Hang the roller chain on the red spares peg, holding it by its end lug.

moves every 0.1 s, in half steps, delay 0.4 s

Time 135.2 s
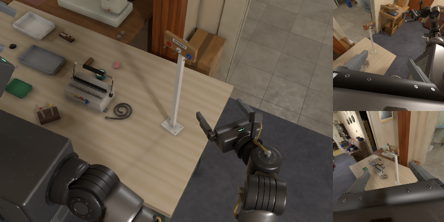C553 R546689391466521592593493536110e549719287 L412654420583556502497507400110e320646461

hold
R500504500 L500504500
R500514500e500514500 L500514500e500514500
R500530500e500530500 L500530500e500530500
R500544500e500544500 L500544500e500544500
R500554500e498552499 L500554500e499550502
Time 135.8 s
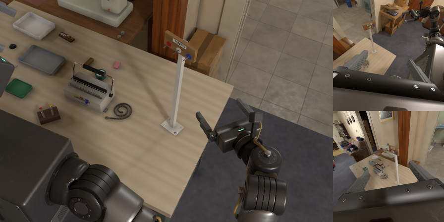C553 R546689391466521592593493536110e549719287 L412655420583556502497507400110e320646461

R500554500e498552499 L500552500e499550502
R500550500e498548499 L500548500e499548502
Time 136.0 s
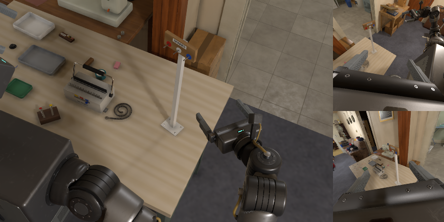C553 R546692391466521592593493536110e549720287 L412657420583556502497507400110e320647461

R500542500e500542500 L498544499e500544500
R498542499e500542500 L498542499e500544500
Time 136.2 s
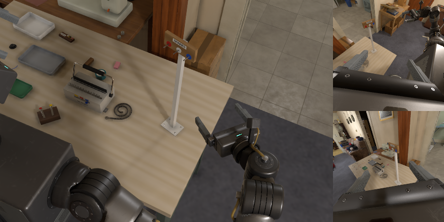C553 R546695391466521592593493536110e549724287 L412660420583556502498507400110e320651461

R497542501e500542500 L500542500e500544500
R499544502e500544500 L500544500e500544500
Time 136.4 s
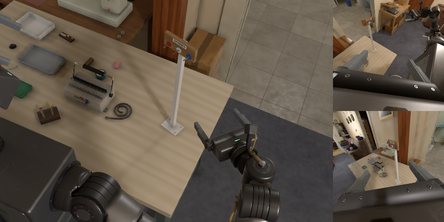C553 R546702391466521592593493536110e548730286 L412667420583556502498507400110e320657461

R500544500e500544500 L500544500e500544500
R500544500e500544500 L500544500e500544500
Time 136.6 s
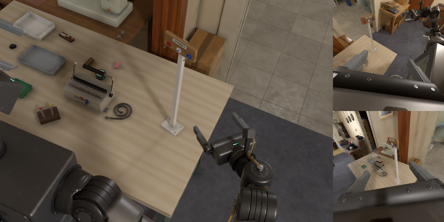C553 R546706391466521592593493536110e548735286 L412671420583556502497507400110e320661461

R500538500e502540501 L500538500e501542498
R500526500e505532503 L500526500e502534496
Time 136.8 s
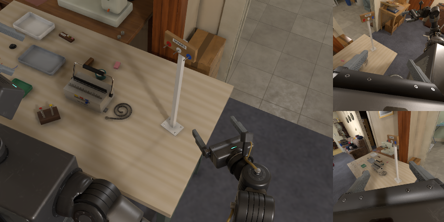C553 R546710391466521592593493536110e548739286 L412675420583556502497507400110e320666461

hold
hold
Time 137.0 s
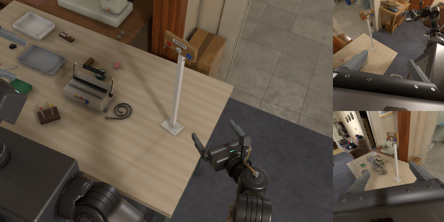C553 R546715391466521592593493536110e548744286 L412680420583556502497507400110e320671461

L498502499
hold
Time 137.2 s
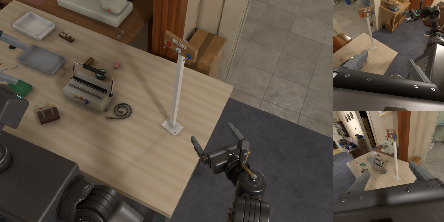C553 R546720391466521592593493536110e549748286 L412685420583556502497507400110e320675461

hold
hold
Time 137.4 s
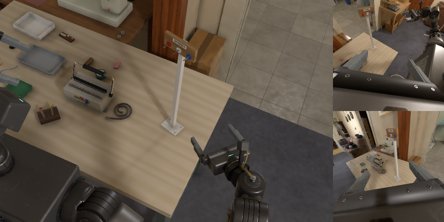C553 R546720391466521592593493536110e549750287 L412685420583556502497507400110e320677460

R489524512500498500497
R477548526498496499500 L500500500
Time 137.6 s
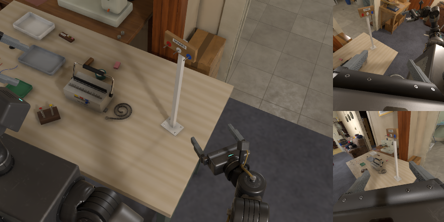C553 R546720391466521592593493536110e549750287 L412686420583556502497507400110e320677460

R464568540498496499492
R458580548498496499488
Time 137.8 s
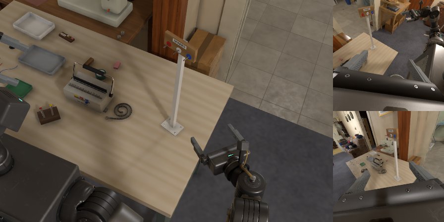C553 R546720391466521592593493536110e549750287 L412686420583556502497507400110e320677460

R455588553496494498500
R455590553496492498495
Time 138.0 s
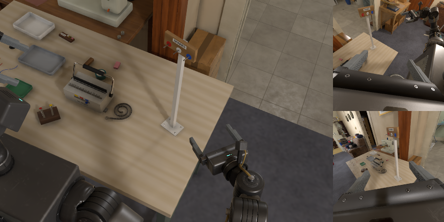C553 R545724393465522591593493537110e549751287 L412686420583556502497507400110e320677460

R453588552497492496500
R451588553497492496495
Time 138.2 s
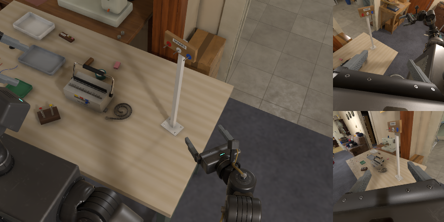C553 R542729396464522591592493538102e548753287 L412686420583556502498507400110e320677460

R450584555496492498500
R451584555496492498495
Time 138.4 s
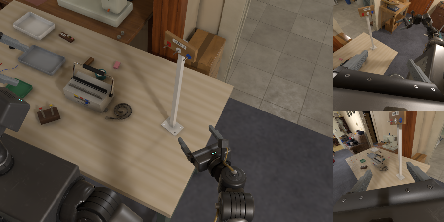C553 R537738402462524590591493540098e548755287 L412686420583556502498507400110e320677460

R455580553497492496500e524488547
R460574549497492496500e515524556
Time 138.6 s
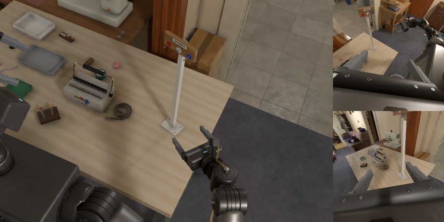C553 R532747407460525588590493543093e549755289 L412686420583556502498507400110e320677460

R456572551495492497495e504562568
R451578555495490497500
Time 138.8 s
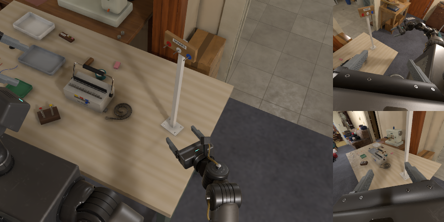C553 R526758414457527586588493547083e551753291 L412686420583556502498507400110e320677460

R446578562494488494494
R442580564494486494500
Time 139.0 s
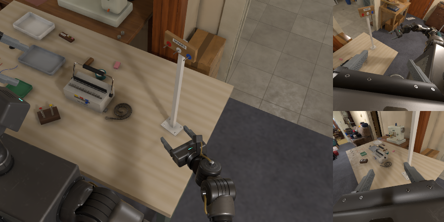C553 R521766420454528584587492549083e553751296 L412686420583556502498507400110e320677460

R442576564493484496495
R440574563491484495500
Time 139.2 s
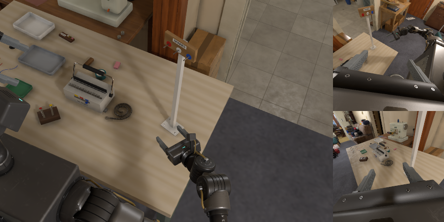C553 R517774425452530583585492552078e554757303 L412686420583556502498507400110e320677461

R439572565492484493495
R439570565492482493500
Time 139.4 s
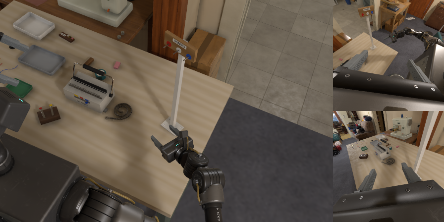C553 R511782431449532580582492556072e552767312 L412686420583556502498507400110e320677461

R438568567492482493495
R437566568490480492500
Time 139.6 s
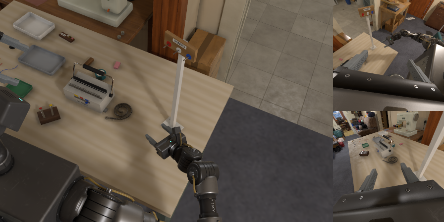C553 R505790438445535576579492561067e550774321 L412686420583556502498507400110e320677461

R437562568490480492495
R435558569489478492500
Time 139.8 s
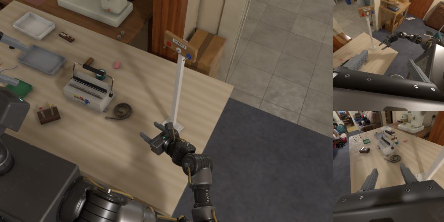C553 R498798445441538571575492566062e547779332 L412686420583556502498507400110e320677461

R435554569489476492495
R434550571489476492500
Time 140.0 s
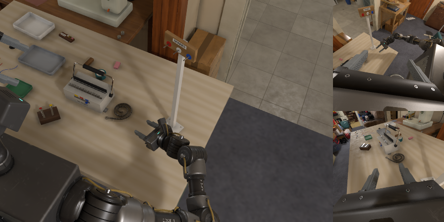C553 R492805452437541566570493571057e544783342 L412686420583556502498507400110e320677461

R438544567489478492496
R445536559490480492500
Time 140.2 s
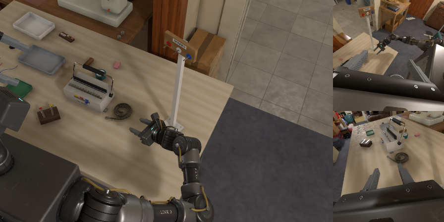C553 R487810458434544561565493576052e540784354 L412686420583556502498507400110e320677461

R455528548492482493500
R464522540492484493500
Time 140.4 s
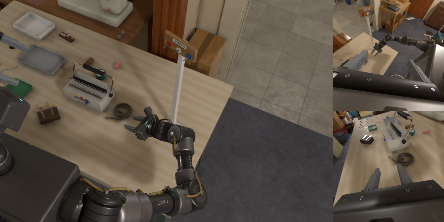C553 R478817467429549551556495583047e535784366 L412686420583556502498507400110e320677461

R476516528493490496500
R483512518495494497500
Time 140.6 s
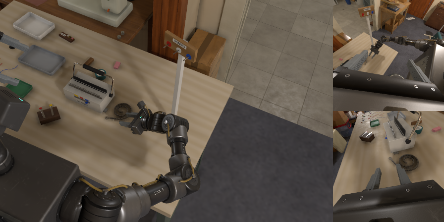C553 R472821473427552543549497587043e530781379 L412686420583556502498507400110e320677461

R490508510499496497497
hold
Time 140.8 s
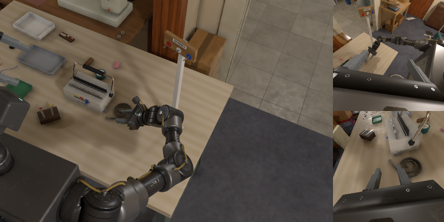C553 R468824478425555537543498590043e524777390 L412686420583556502498507400110e320677461

R499500502500500500500
hold
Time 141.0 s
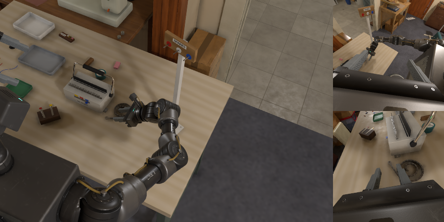C553 R465826481424557533540500592043e519773397 L412686420583556502498507400110e320677461

hold
hold
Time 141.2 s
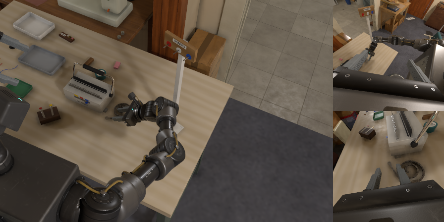C553 R464826482424557532539500592040e517771400 L412686420583556502498507400110e320677461

R485512506500498500497
R471524511500496500493
R459532516500494500500e458488534
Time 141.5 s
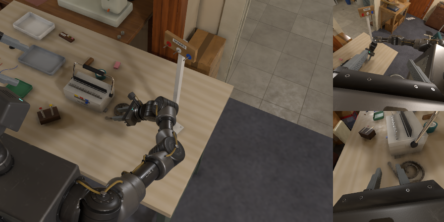C553 R464826482424557532539500592040e517771400 L412686420583556502497507400110e320677461

R459534516499496497492e457488533
R463532514499496497500e454488530
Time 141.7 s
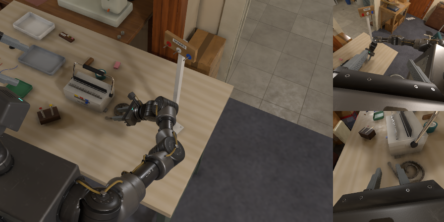C553 R464826482424557532539500592040e517771400 L412686420583556502497507400110e320677461

R468528512500496500500e453490527
R476524510e461494522
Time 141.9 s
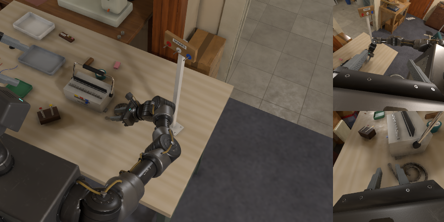C553 R461829483424557531537500593038e513770403 L412686420583556502497507400110e320677461

R482520508500498500500e466496516
R488514505
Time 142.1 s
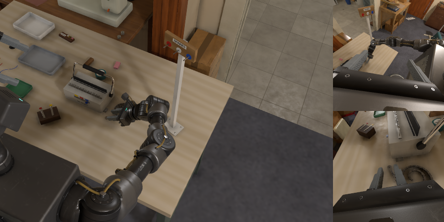C553 R456833485424558529535500594030e509769406 L412686420583556502498507400110e320677460

R492510502
hold
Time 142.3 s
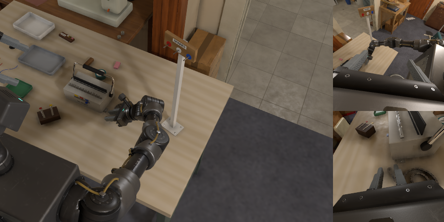C553 R453836486423557528534500594030e504768409 L412686420583556502498507400110e320677461

R497504501e504500497
Re505500498
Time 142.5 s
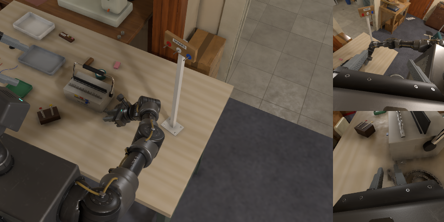C553 R451838487423557527533500594030e500767411 L412686420583556502498507400110e320677461

hold
hold
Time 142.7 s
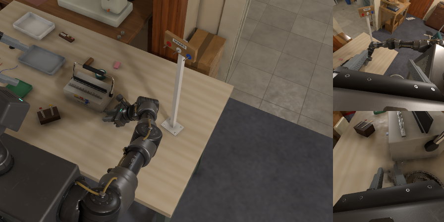C553 R450839487423557527533500594030e498767412 L412686420583556502497507400110e320677461

R500500500500500500470
hold
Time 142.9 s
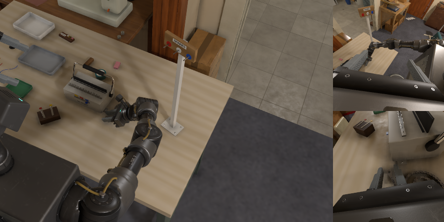C553 R450839487423558527533500594030e498767412 L412686420583556502497507400110e320677461

R501500498
hold
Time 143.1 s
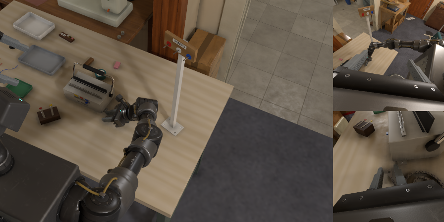C553 R450839487423558527533500594030e499767411 L412686420583556502497507400110e320677461

hold
hold
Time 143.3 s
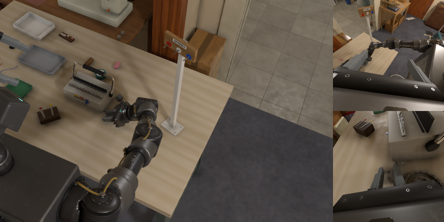C553 R450839488423558527533500594019e499767411 L412686420583556502497507400110e320677461

R502492501
R503480499500502500500
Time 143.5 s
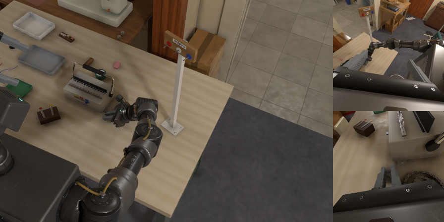C553 R450839487423558527533500594014e499767411 L412686420583556502497507400110e320677461

R504466500502504501500
R505456498502506501500e558496473
R506444497502508501500
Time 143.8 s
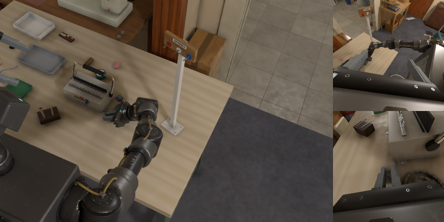C553 R450839487423557527533500594014e499767411 L412686420583556502497507400110e320677461

R509432496504508502500
R511422497503510504500
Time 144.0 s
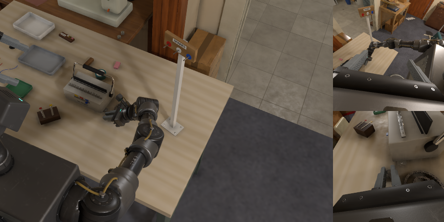C553 R450837487423558527534500594014e501767411 L412686420583556502497507400110e320677461

R511412497503512504500
R514400496503514504500
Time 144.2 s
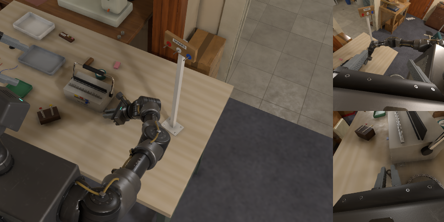C553 R451834487423557529535500594014e507767408 L412686420583556502497507400110e320677461

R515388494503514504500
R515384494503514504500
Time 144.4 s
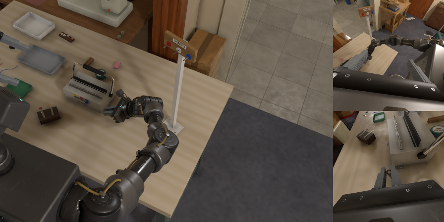C553 R452826487424557532539499592014e513766405 L412686420583556502497507400110e320677461

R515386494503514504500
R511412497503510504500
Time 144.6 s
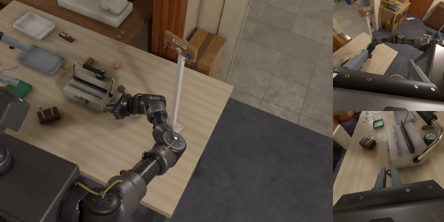C553 R453818487425556536543499590014e519765402 L412686420583556502497507400110e320677461

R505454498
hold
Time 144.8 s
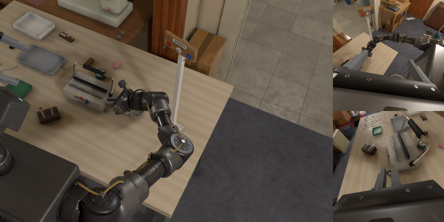C553 R455806486427554541548499588000e525763399 L412686420583556502497507400110e320677461

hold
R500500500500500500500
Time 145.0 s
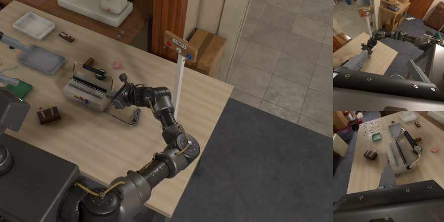C553 R456794486428553545552498585000e529759397 L412686420583556502497507400110e320677461

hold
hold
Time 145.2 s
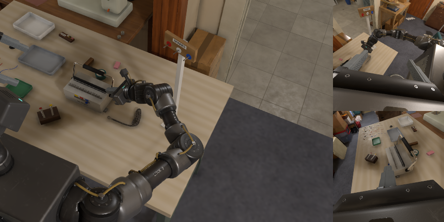C553 R457789485429552547554498584000e531757396 L412686420583556502497507400110e320677461

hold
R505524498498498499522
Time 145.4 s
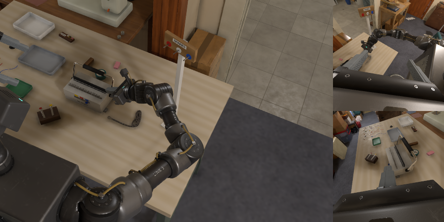C553 R457788485429552547554498584000e531757396 L412686420583556502497507400110e320677461

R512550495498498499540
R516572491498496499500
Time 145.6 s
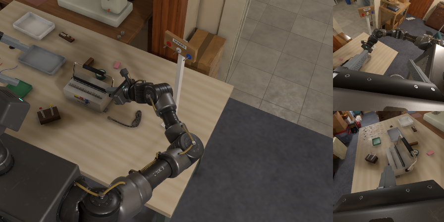C553 R457788485429552547554498584000e531757396 L412686420583556502497507400110e320677461

R522586489497494496500
R522590489497494496500
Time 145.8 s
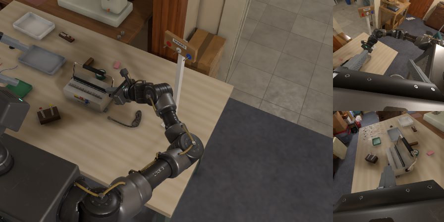C553 R457788485429552547554498584000e531757396 L412686420583556502497507400110e320677461

R519588490496494498500
R518578492496496498500
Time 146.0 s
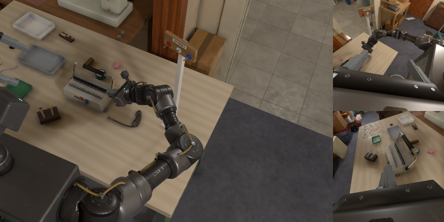C553 R458793485429553546553499585006e531759395 L412686420583556502497507400110e320677461

R515568493497496496500
R512554495
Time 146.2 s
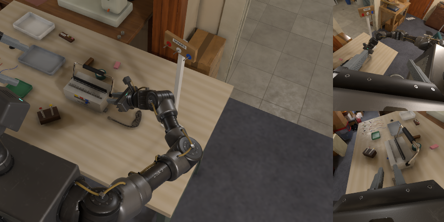C553 R460802484428554544552499586035e530762394 L412686420583556502497507400110e320677461

R509542496498498499500
R507532495498498499500
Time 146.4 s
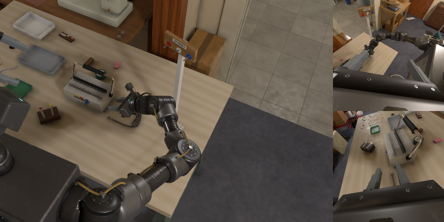C553 R462809483428555542550499587040e529764394 L412686420583556502497507400110e320677461

R506522497
R504512497
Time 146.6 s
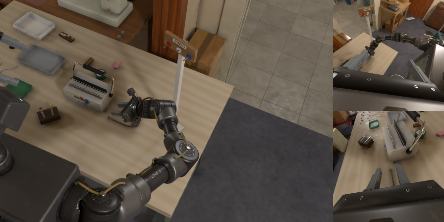C553 R464818482428556540548500588040e528766394 L412686420583556502498507400110e320677461

hold
R500500500
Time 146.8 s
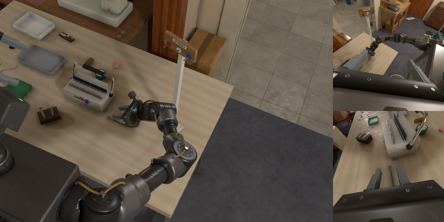C553 R465823482428557539548500588040e526767394 L412686420583556502498507400110e320677461

hold
hold
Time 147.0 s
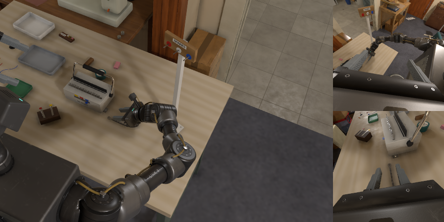C553 R466825481427557539547500588040e526768395 L412686420583556502497507400110e320677461

R487512507500500500496
R473526512500500500492
R464536517
R464534519
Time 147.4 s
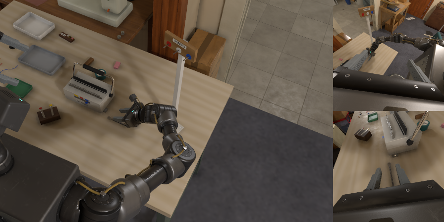C553 R466826481428557539547500588040e526768394 L412686420583556502497507400110e320677461

R468532517501500498500
R472528514501500498496
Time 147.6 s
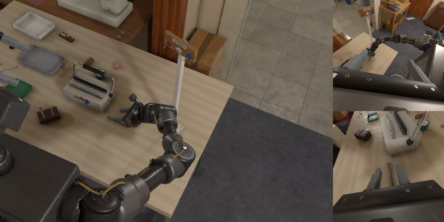C553 R465827482428557539547500588036e525768395 L412686420583556502497507400110e320677461

R478524511
R484520509
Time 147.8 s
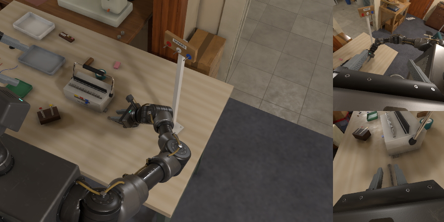C553 R461831483427557538547500588032e521770397 L412686420583556502498507400110e320677461

R488514505
R492510502
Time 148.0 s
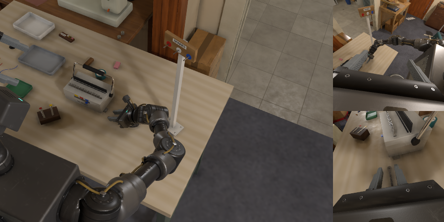C553 R458833485427557538547500588032e517771400 L412686420583556502498507400110e320677461

R496506503
R499504502
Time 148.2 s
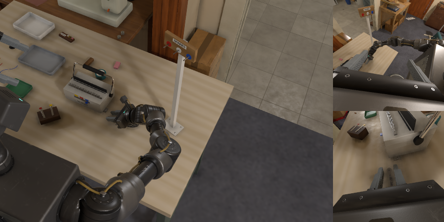C553 R455836487428557539547500588028e513772401 L412686420583556502498507400110e320677461

hold
hold
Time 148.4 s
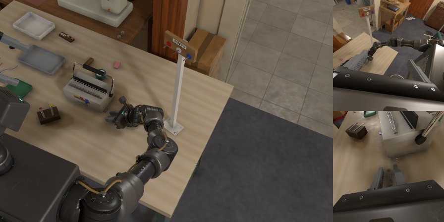C553 R454838487428557539547500588028e511772402 L412686420583556502498507400110e320677461

R500502500500500500472
hold
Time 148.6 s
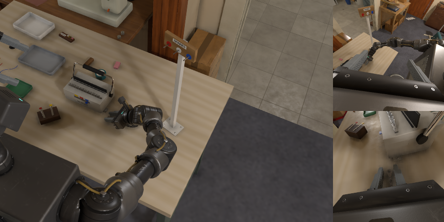C553 R453839488428557539547500588028e510773403 L412686420583556502497507400110e320677461

hold
hold
hold
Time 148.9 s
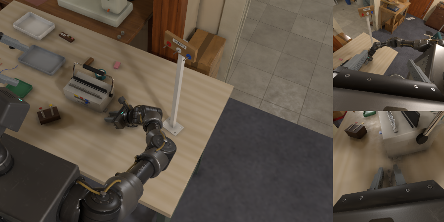C553 R453839488428557539547500588028e510773403 L412686420583556502497507400110e320677461

hold
hold
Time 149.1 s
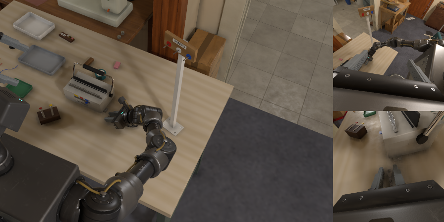C553 R453839487428557539547500588019e510773403 L412686420583556502497507400110e320677461

hold
R500492500
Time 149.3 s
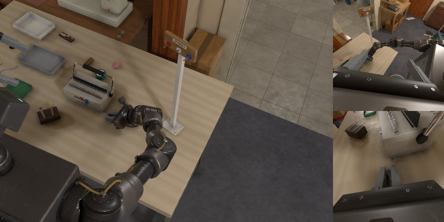C553 R454839487428557539547500588014e510773403 L412686420583556502497507400110e320677461

R503482499500502500500
R503466499500504500500
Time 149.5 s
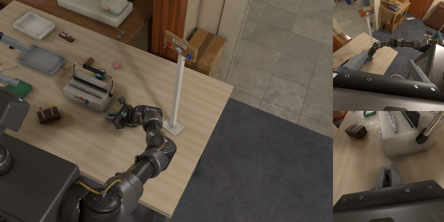C553 R454839488428557539547500588014e510773403 L412686420583556502497507400110e320677461

R505456496502506501500
R506444497502506501500
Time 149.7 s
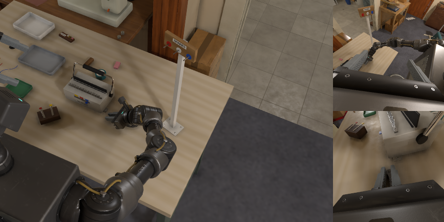C553 R454839488428557539547500588014e510773403 L412686420583556502497507400110e320677461

R509434496501508503500
R509420496503510504500
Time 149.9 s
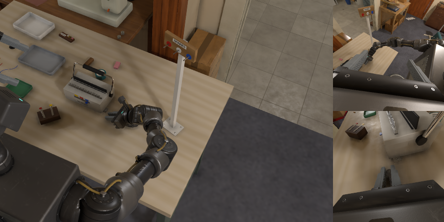C553 R454837488428557539547500588014e512772402 L412686420583556502497507400110e320677461

R510410494503510504500e541488475
R513396493503512504500
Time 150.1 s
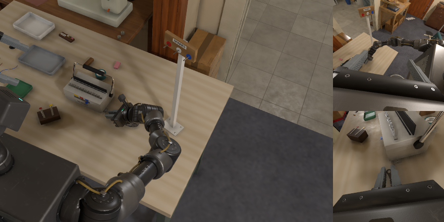C553 R454833487429557541549500587014e515772400 L412686420583556502497507400110e320677461

R515390494503512504500
R513384493503514504500
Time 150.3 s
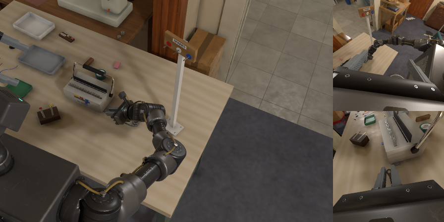C553 R455826487430557543552500586014e519771398 L412686420583556502497507400110e320677461

R513384493503514504500
R515382493504514502500
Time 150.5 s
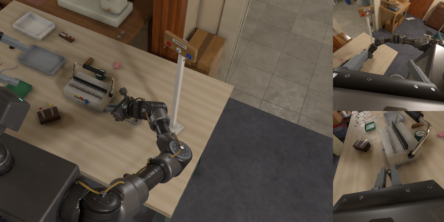C553 R456817486431555546555499583014e524769395 L412686420583556502497507400110e320677461

R515382494504514502500
R513384493503514504500
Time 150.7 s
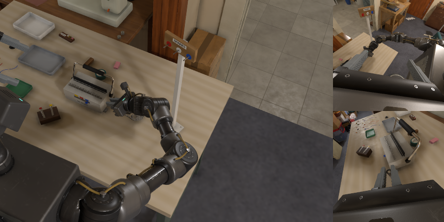C553 R457809486432554549558499581014e528767393 L412686420583556502497507400110e320677461

R515382493503514504500
R517382493503516504500
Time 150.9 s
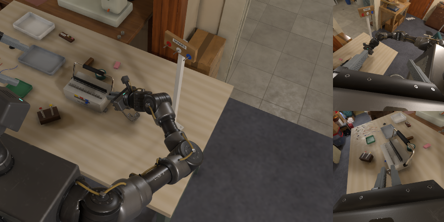C553 R459797485434553553563499578014e532763392 L412686420583556502497507400110e320677461

R517382493504518502500
R520384493504520502500
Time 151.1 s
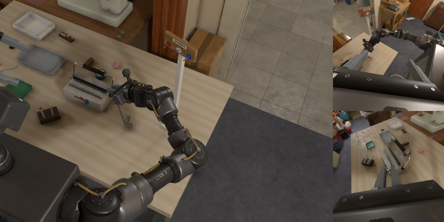C553 R461781484437552558567499574014e535758392 L412686420583556502497507400110e320677461

R523388492504522502500
R525394491504524502500
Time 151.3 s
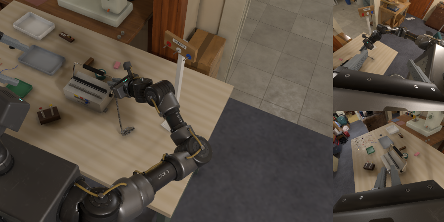C553 R462769483440550562571499570014e537752392 L412686420583556502497507400110e320677461

R528400490504526502500
R532406492505530503500
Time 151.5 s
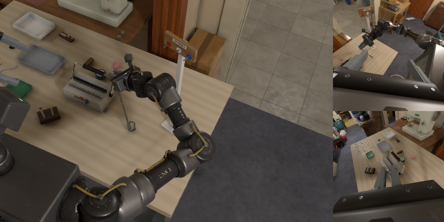C553 R464757483443549566576499565014e539746392 L412686420583556502497507400110e320677461

R534416491505532503500
R534430491504534500500
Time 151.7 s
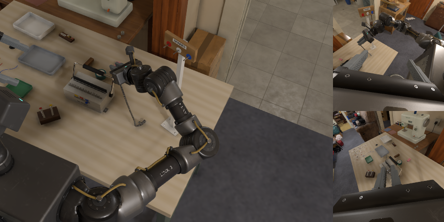C553 R467745482449547571581499559014e541738392 L412686420583556502497507400110e320677461

R537440491504536500500e497414494
R539452492504538500500e501404482
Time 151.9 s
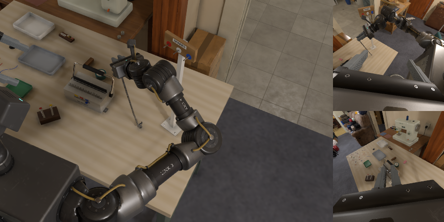C553 R469735481455546576586499551014e541731392 L412686420583556502497507400110e320677461

R542462491504540500500e495398479
R542474489503540499500e485398482
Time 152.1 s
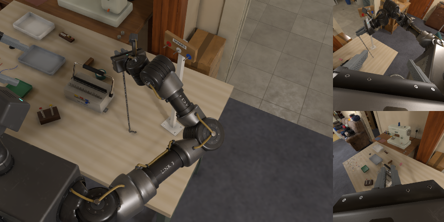C553 R473726480463544582591499541014e542725392 L412686420583556502497507400110e320677461

R542484489503540499500e475404487
R542490491502542501500e465406492
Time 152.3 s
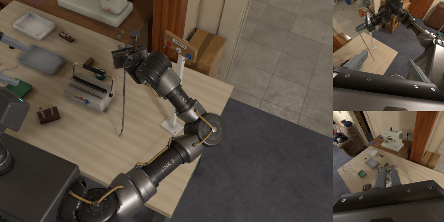C553 R477720479474543587596498529014e541717392 L412686420583556502497507400110e320677461

R542494491502542501500e455406496
R541498488503540499500e446408498
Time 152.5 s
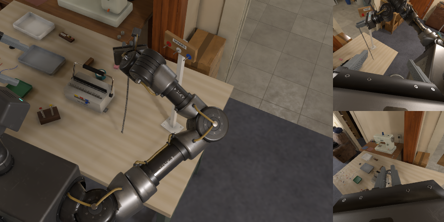C553 R481716478487541590599498515014e541706389 L412686420583556502497507400110e320677461

R542500486503540499500e436412501
R541500488503540499500e426414503
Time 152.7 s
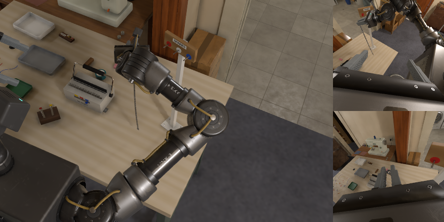C553 R484714477496540591600498505014e539696388 L412686420583556502497507400110e320677461

R539500487503540499500e415416501
R536500488503538499500e413424500
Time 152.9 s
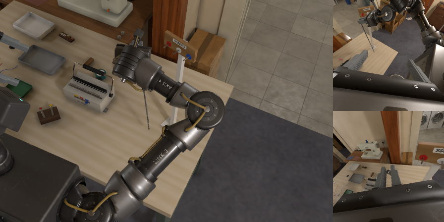C553 R490713476513539591599499486014e535687387 L412686420583556502497507400110e320677461

R532500488503534499500e418438503
R529500489502530501500e429454505
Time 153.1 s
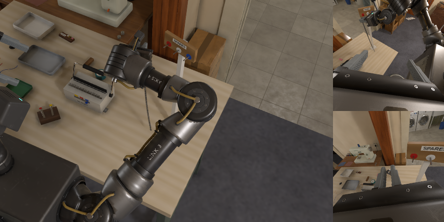C553 R494713475526538589596499473014e529678387 L412686420583556502497507400110e320677461

R524500490500524500500e440466506
R521502491500520500500e451476505
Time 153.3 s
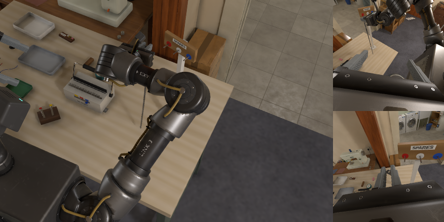C553 R499713474538537585591499459014e521670387 L412686420583556502497507400110e320677461

R515500493501516498500e460484506
R512500495500512500500e469488503
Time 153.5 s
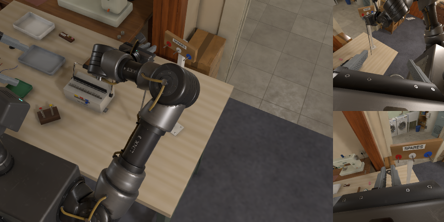C553 R502713473548535580586499448014e513663387 L412686420583556502497507400110e320677460

R506500497500508500500e475488500
R504500497e480490498
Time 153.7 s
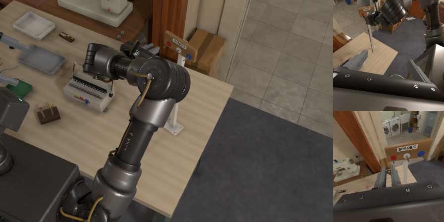C553 R504713472554535576582500442014e507659387 L412686420583556502497507400110e320677461

Re484492496
hold
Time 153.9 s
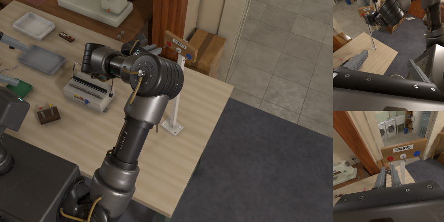C553 R507713471560535572577500436014e503657388 L412686420583556502497507400110e320677461

hold
hold
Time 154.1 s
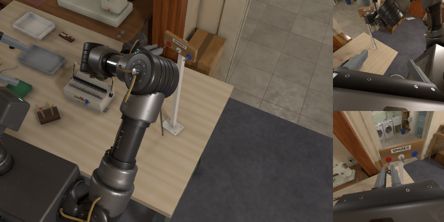C553 R508713471562535570575500434014e500656388 L412686420583556502497507400110e320677461

hold
hold
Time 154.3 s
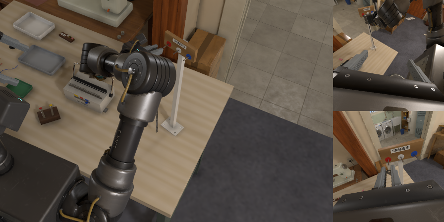C553 R508713471563535570574500433014e498655387 L412686420583556502497507400110e320677461

R510502508e495496497
R518502517e493494496
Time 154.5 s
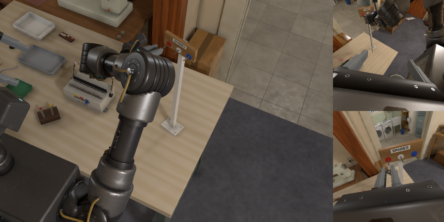C553 R508713471563535570575500433014e498655387 L412686420583556502497507400110e320677461

R519500520e499498497
R514500517e506504501
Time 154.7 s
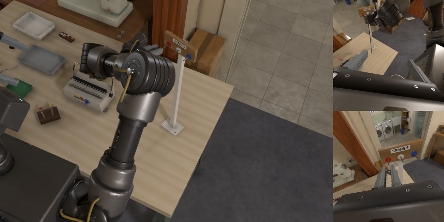C553 R508713471563535570575500433014e498655387 L412686420583556502497507400110e320677461

R512502511e508506502
R509500509
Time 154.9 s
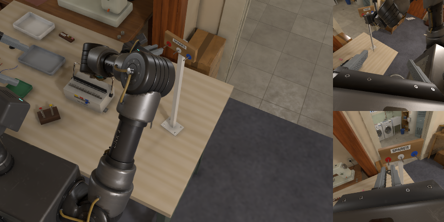C553 R508713471562535570575500433014e498655387 L412686420583556502497507400110e320677461

R508500507
R507500508
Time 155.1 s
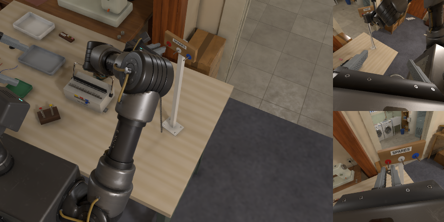C553 R510714473563535570575500433014e498655387 L412686420583556502498507400110e320677461

R510500510
R511502513
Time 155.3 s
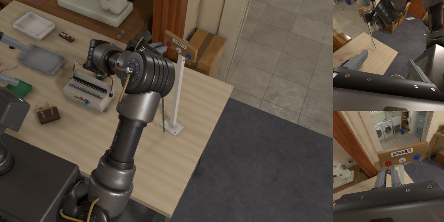C553 R512714475562535570575500433014e498655387 L412686420583556502497507400110e320677460

R511502513
R512500511
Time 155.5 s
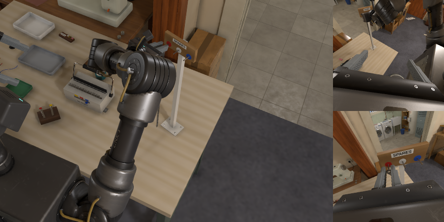C553 R512714476562535570575500433014e499656387 L412686420583556502497507400110e320677460

hold
R502500501
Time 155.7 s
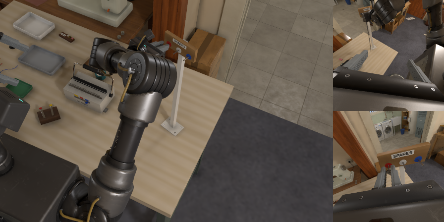C553 R513714477562535570575500433014e500656388 L412686420583556502497507400110e320677460

hold
hold
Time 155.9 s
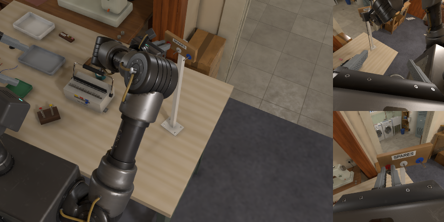C553 R514714478562535570575500433014e500657388 L412686420583556502497507400110e320677460

hold
hold
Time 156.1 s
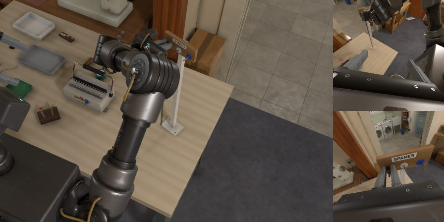C553 R516714479562535570575500433014e501658389 L412686420583556502497507400110e320677460

R500502500500500500520
hold
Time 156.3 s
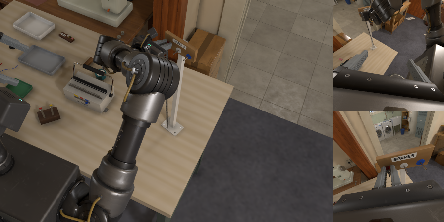C553 R515714479562535570575500433014e501658389 L412686420583556502497507400110e320677460

hold
hold
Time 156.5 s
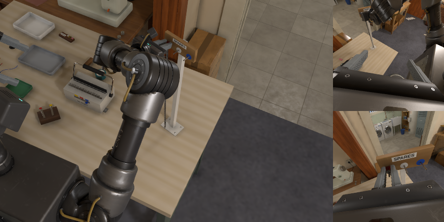C553 R515714479562535570575500433014e501658389 L412686420583556502497507400110e320677460

hold
hold
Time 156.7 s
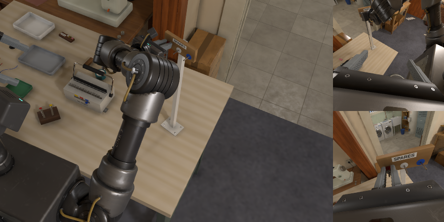C553 R515715479562535570575500433014e501658389 L412686420583556502497507400110e320677460

R497500496
R487498486
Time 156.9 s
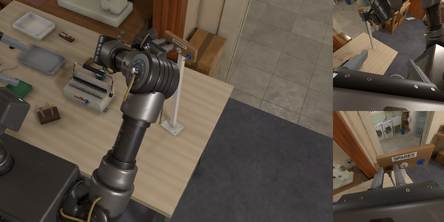C553 R515715479562535570575500433034e501658389 L412686420583556502497507400110e320677460

R474496472
R459494455e454464479
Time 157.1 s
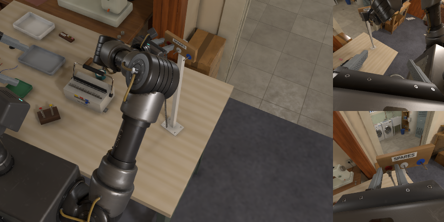C553 R515715479562535570575500433034e501658389 L412686420583556502497507400110e320677460

R449492440e437454470
R442490434e431454467
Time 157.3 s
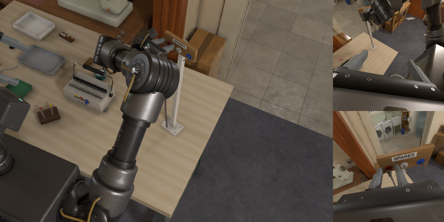C553 R515715479562535570575500433034e501658389 L412686420583556502497507400110e320677460

R443490437500500500500e426456464
R454494447e433464468
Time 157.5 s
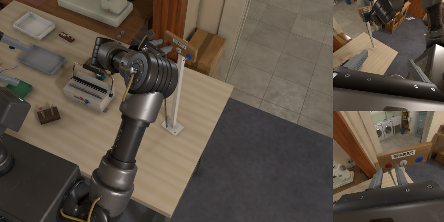C553 R513715476562535570575500433034e500656388 L412686420583556502497507400110e320677460

R468496459
R484500480
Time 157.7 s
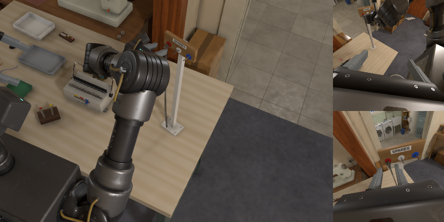C553 R508714470562535570575500434034e493651385 L412686420583556502497507400110e320677461

hold
hold
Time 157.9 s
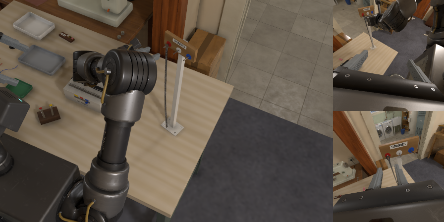C553 R502713464562534570575500434034e486647381 L412686420583556502497507400110e320677461

R500500500
hold
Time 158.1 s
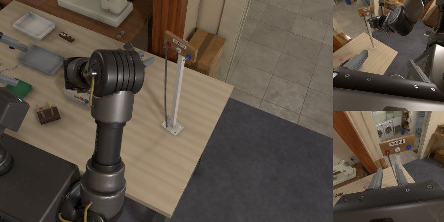C553 R498712459562534570575500434034e481644379 L412686420583556502497507400110e320677461

hold
hold
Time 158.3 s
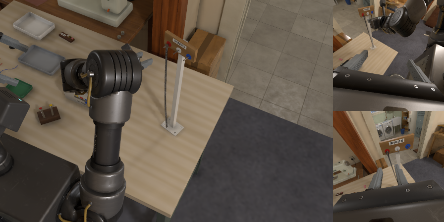C553 R497712458562535570575500434034e480644378 L412686420583556502497507400110e320677461

hold
hold
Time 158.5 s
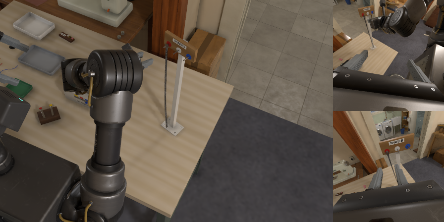C553 R497713459562535570575500434034e480644378 L412686420583556502497507400110e320677461

hold
hold
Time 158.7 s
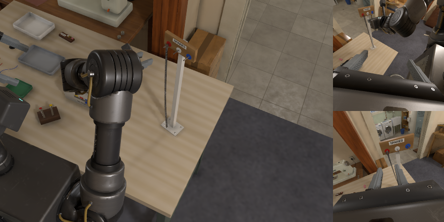C553 R497712458562535570575500434034e480644378 L412686420583556502497507400110e320677461

hold
hold
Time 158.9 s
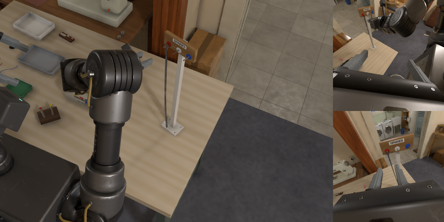C553 R497712458562535570575500434034e480644378 L412686420583556502497507400110e320677461

hold
hold
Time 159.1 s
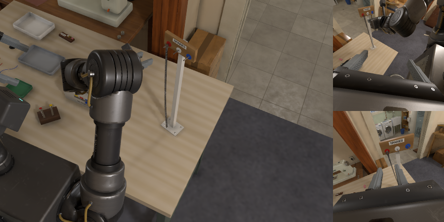C553 R497712459562535570575500434034e480644378 L412686420583556502497507400110e320677461

hold
hold
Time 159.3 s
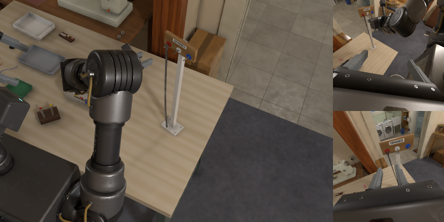C553 R497712458562535570575500434034e480644378 L412686420583556502497507400110e320677461

hold
hold
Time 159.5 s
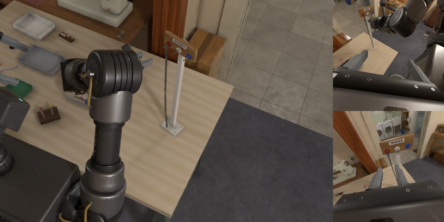C553 R497712458562535570575500434034e480644378 L412686420583556502497507400110e320677461

hold
hold
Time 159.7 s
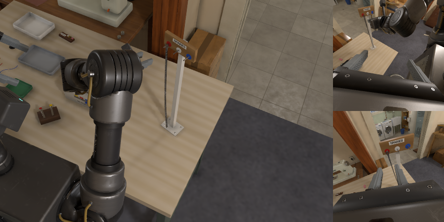C553 R497712458562535570575500434034e480644378 L412686420583556502497507400110e320677461

done
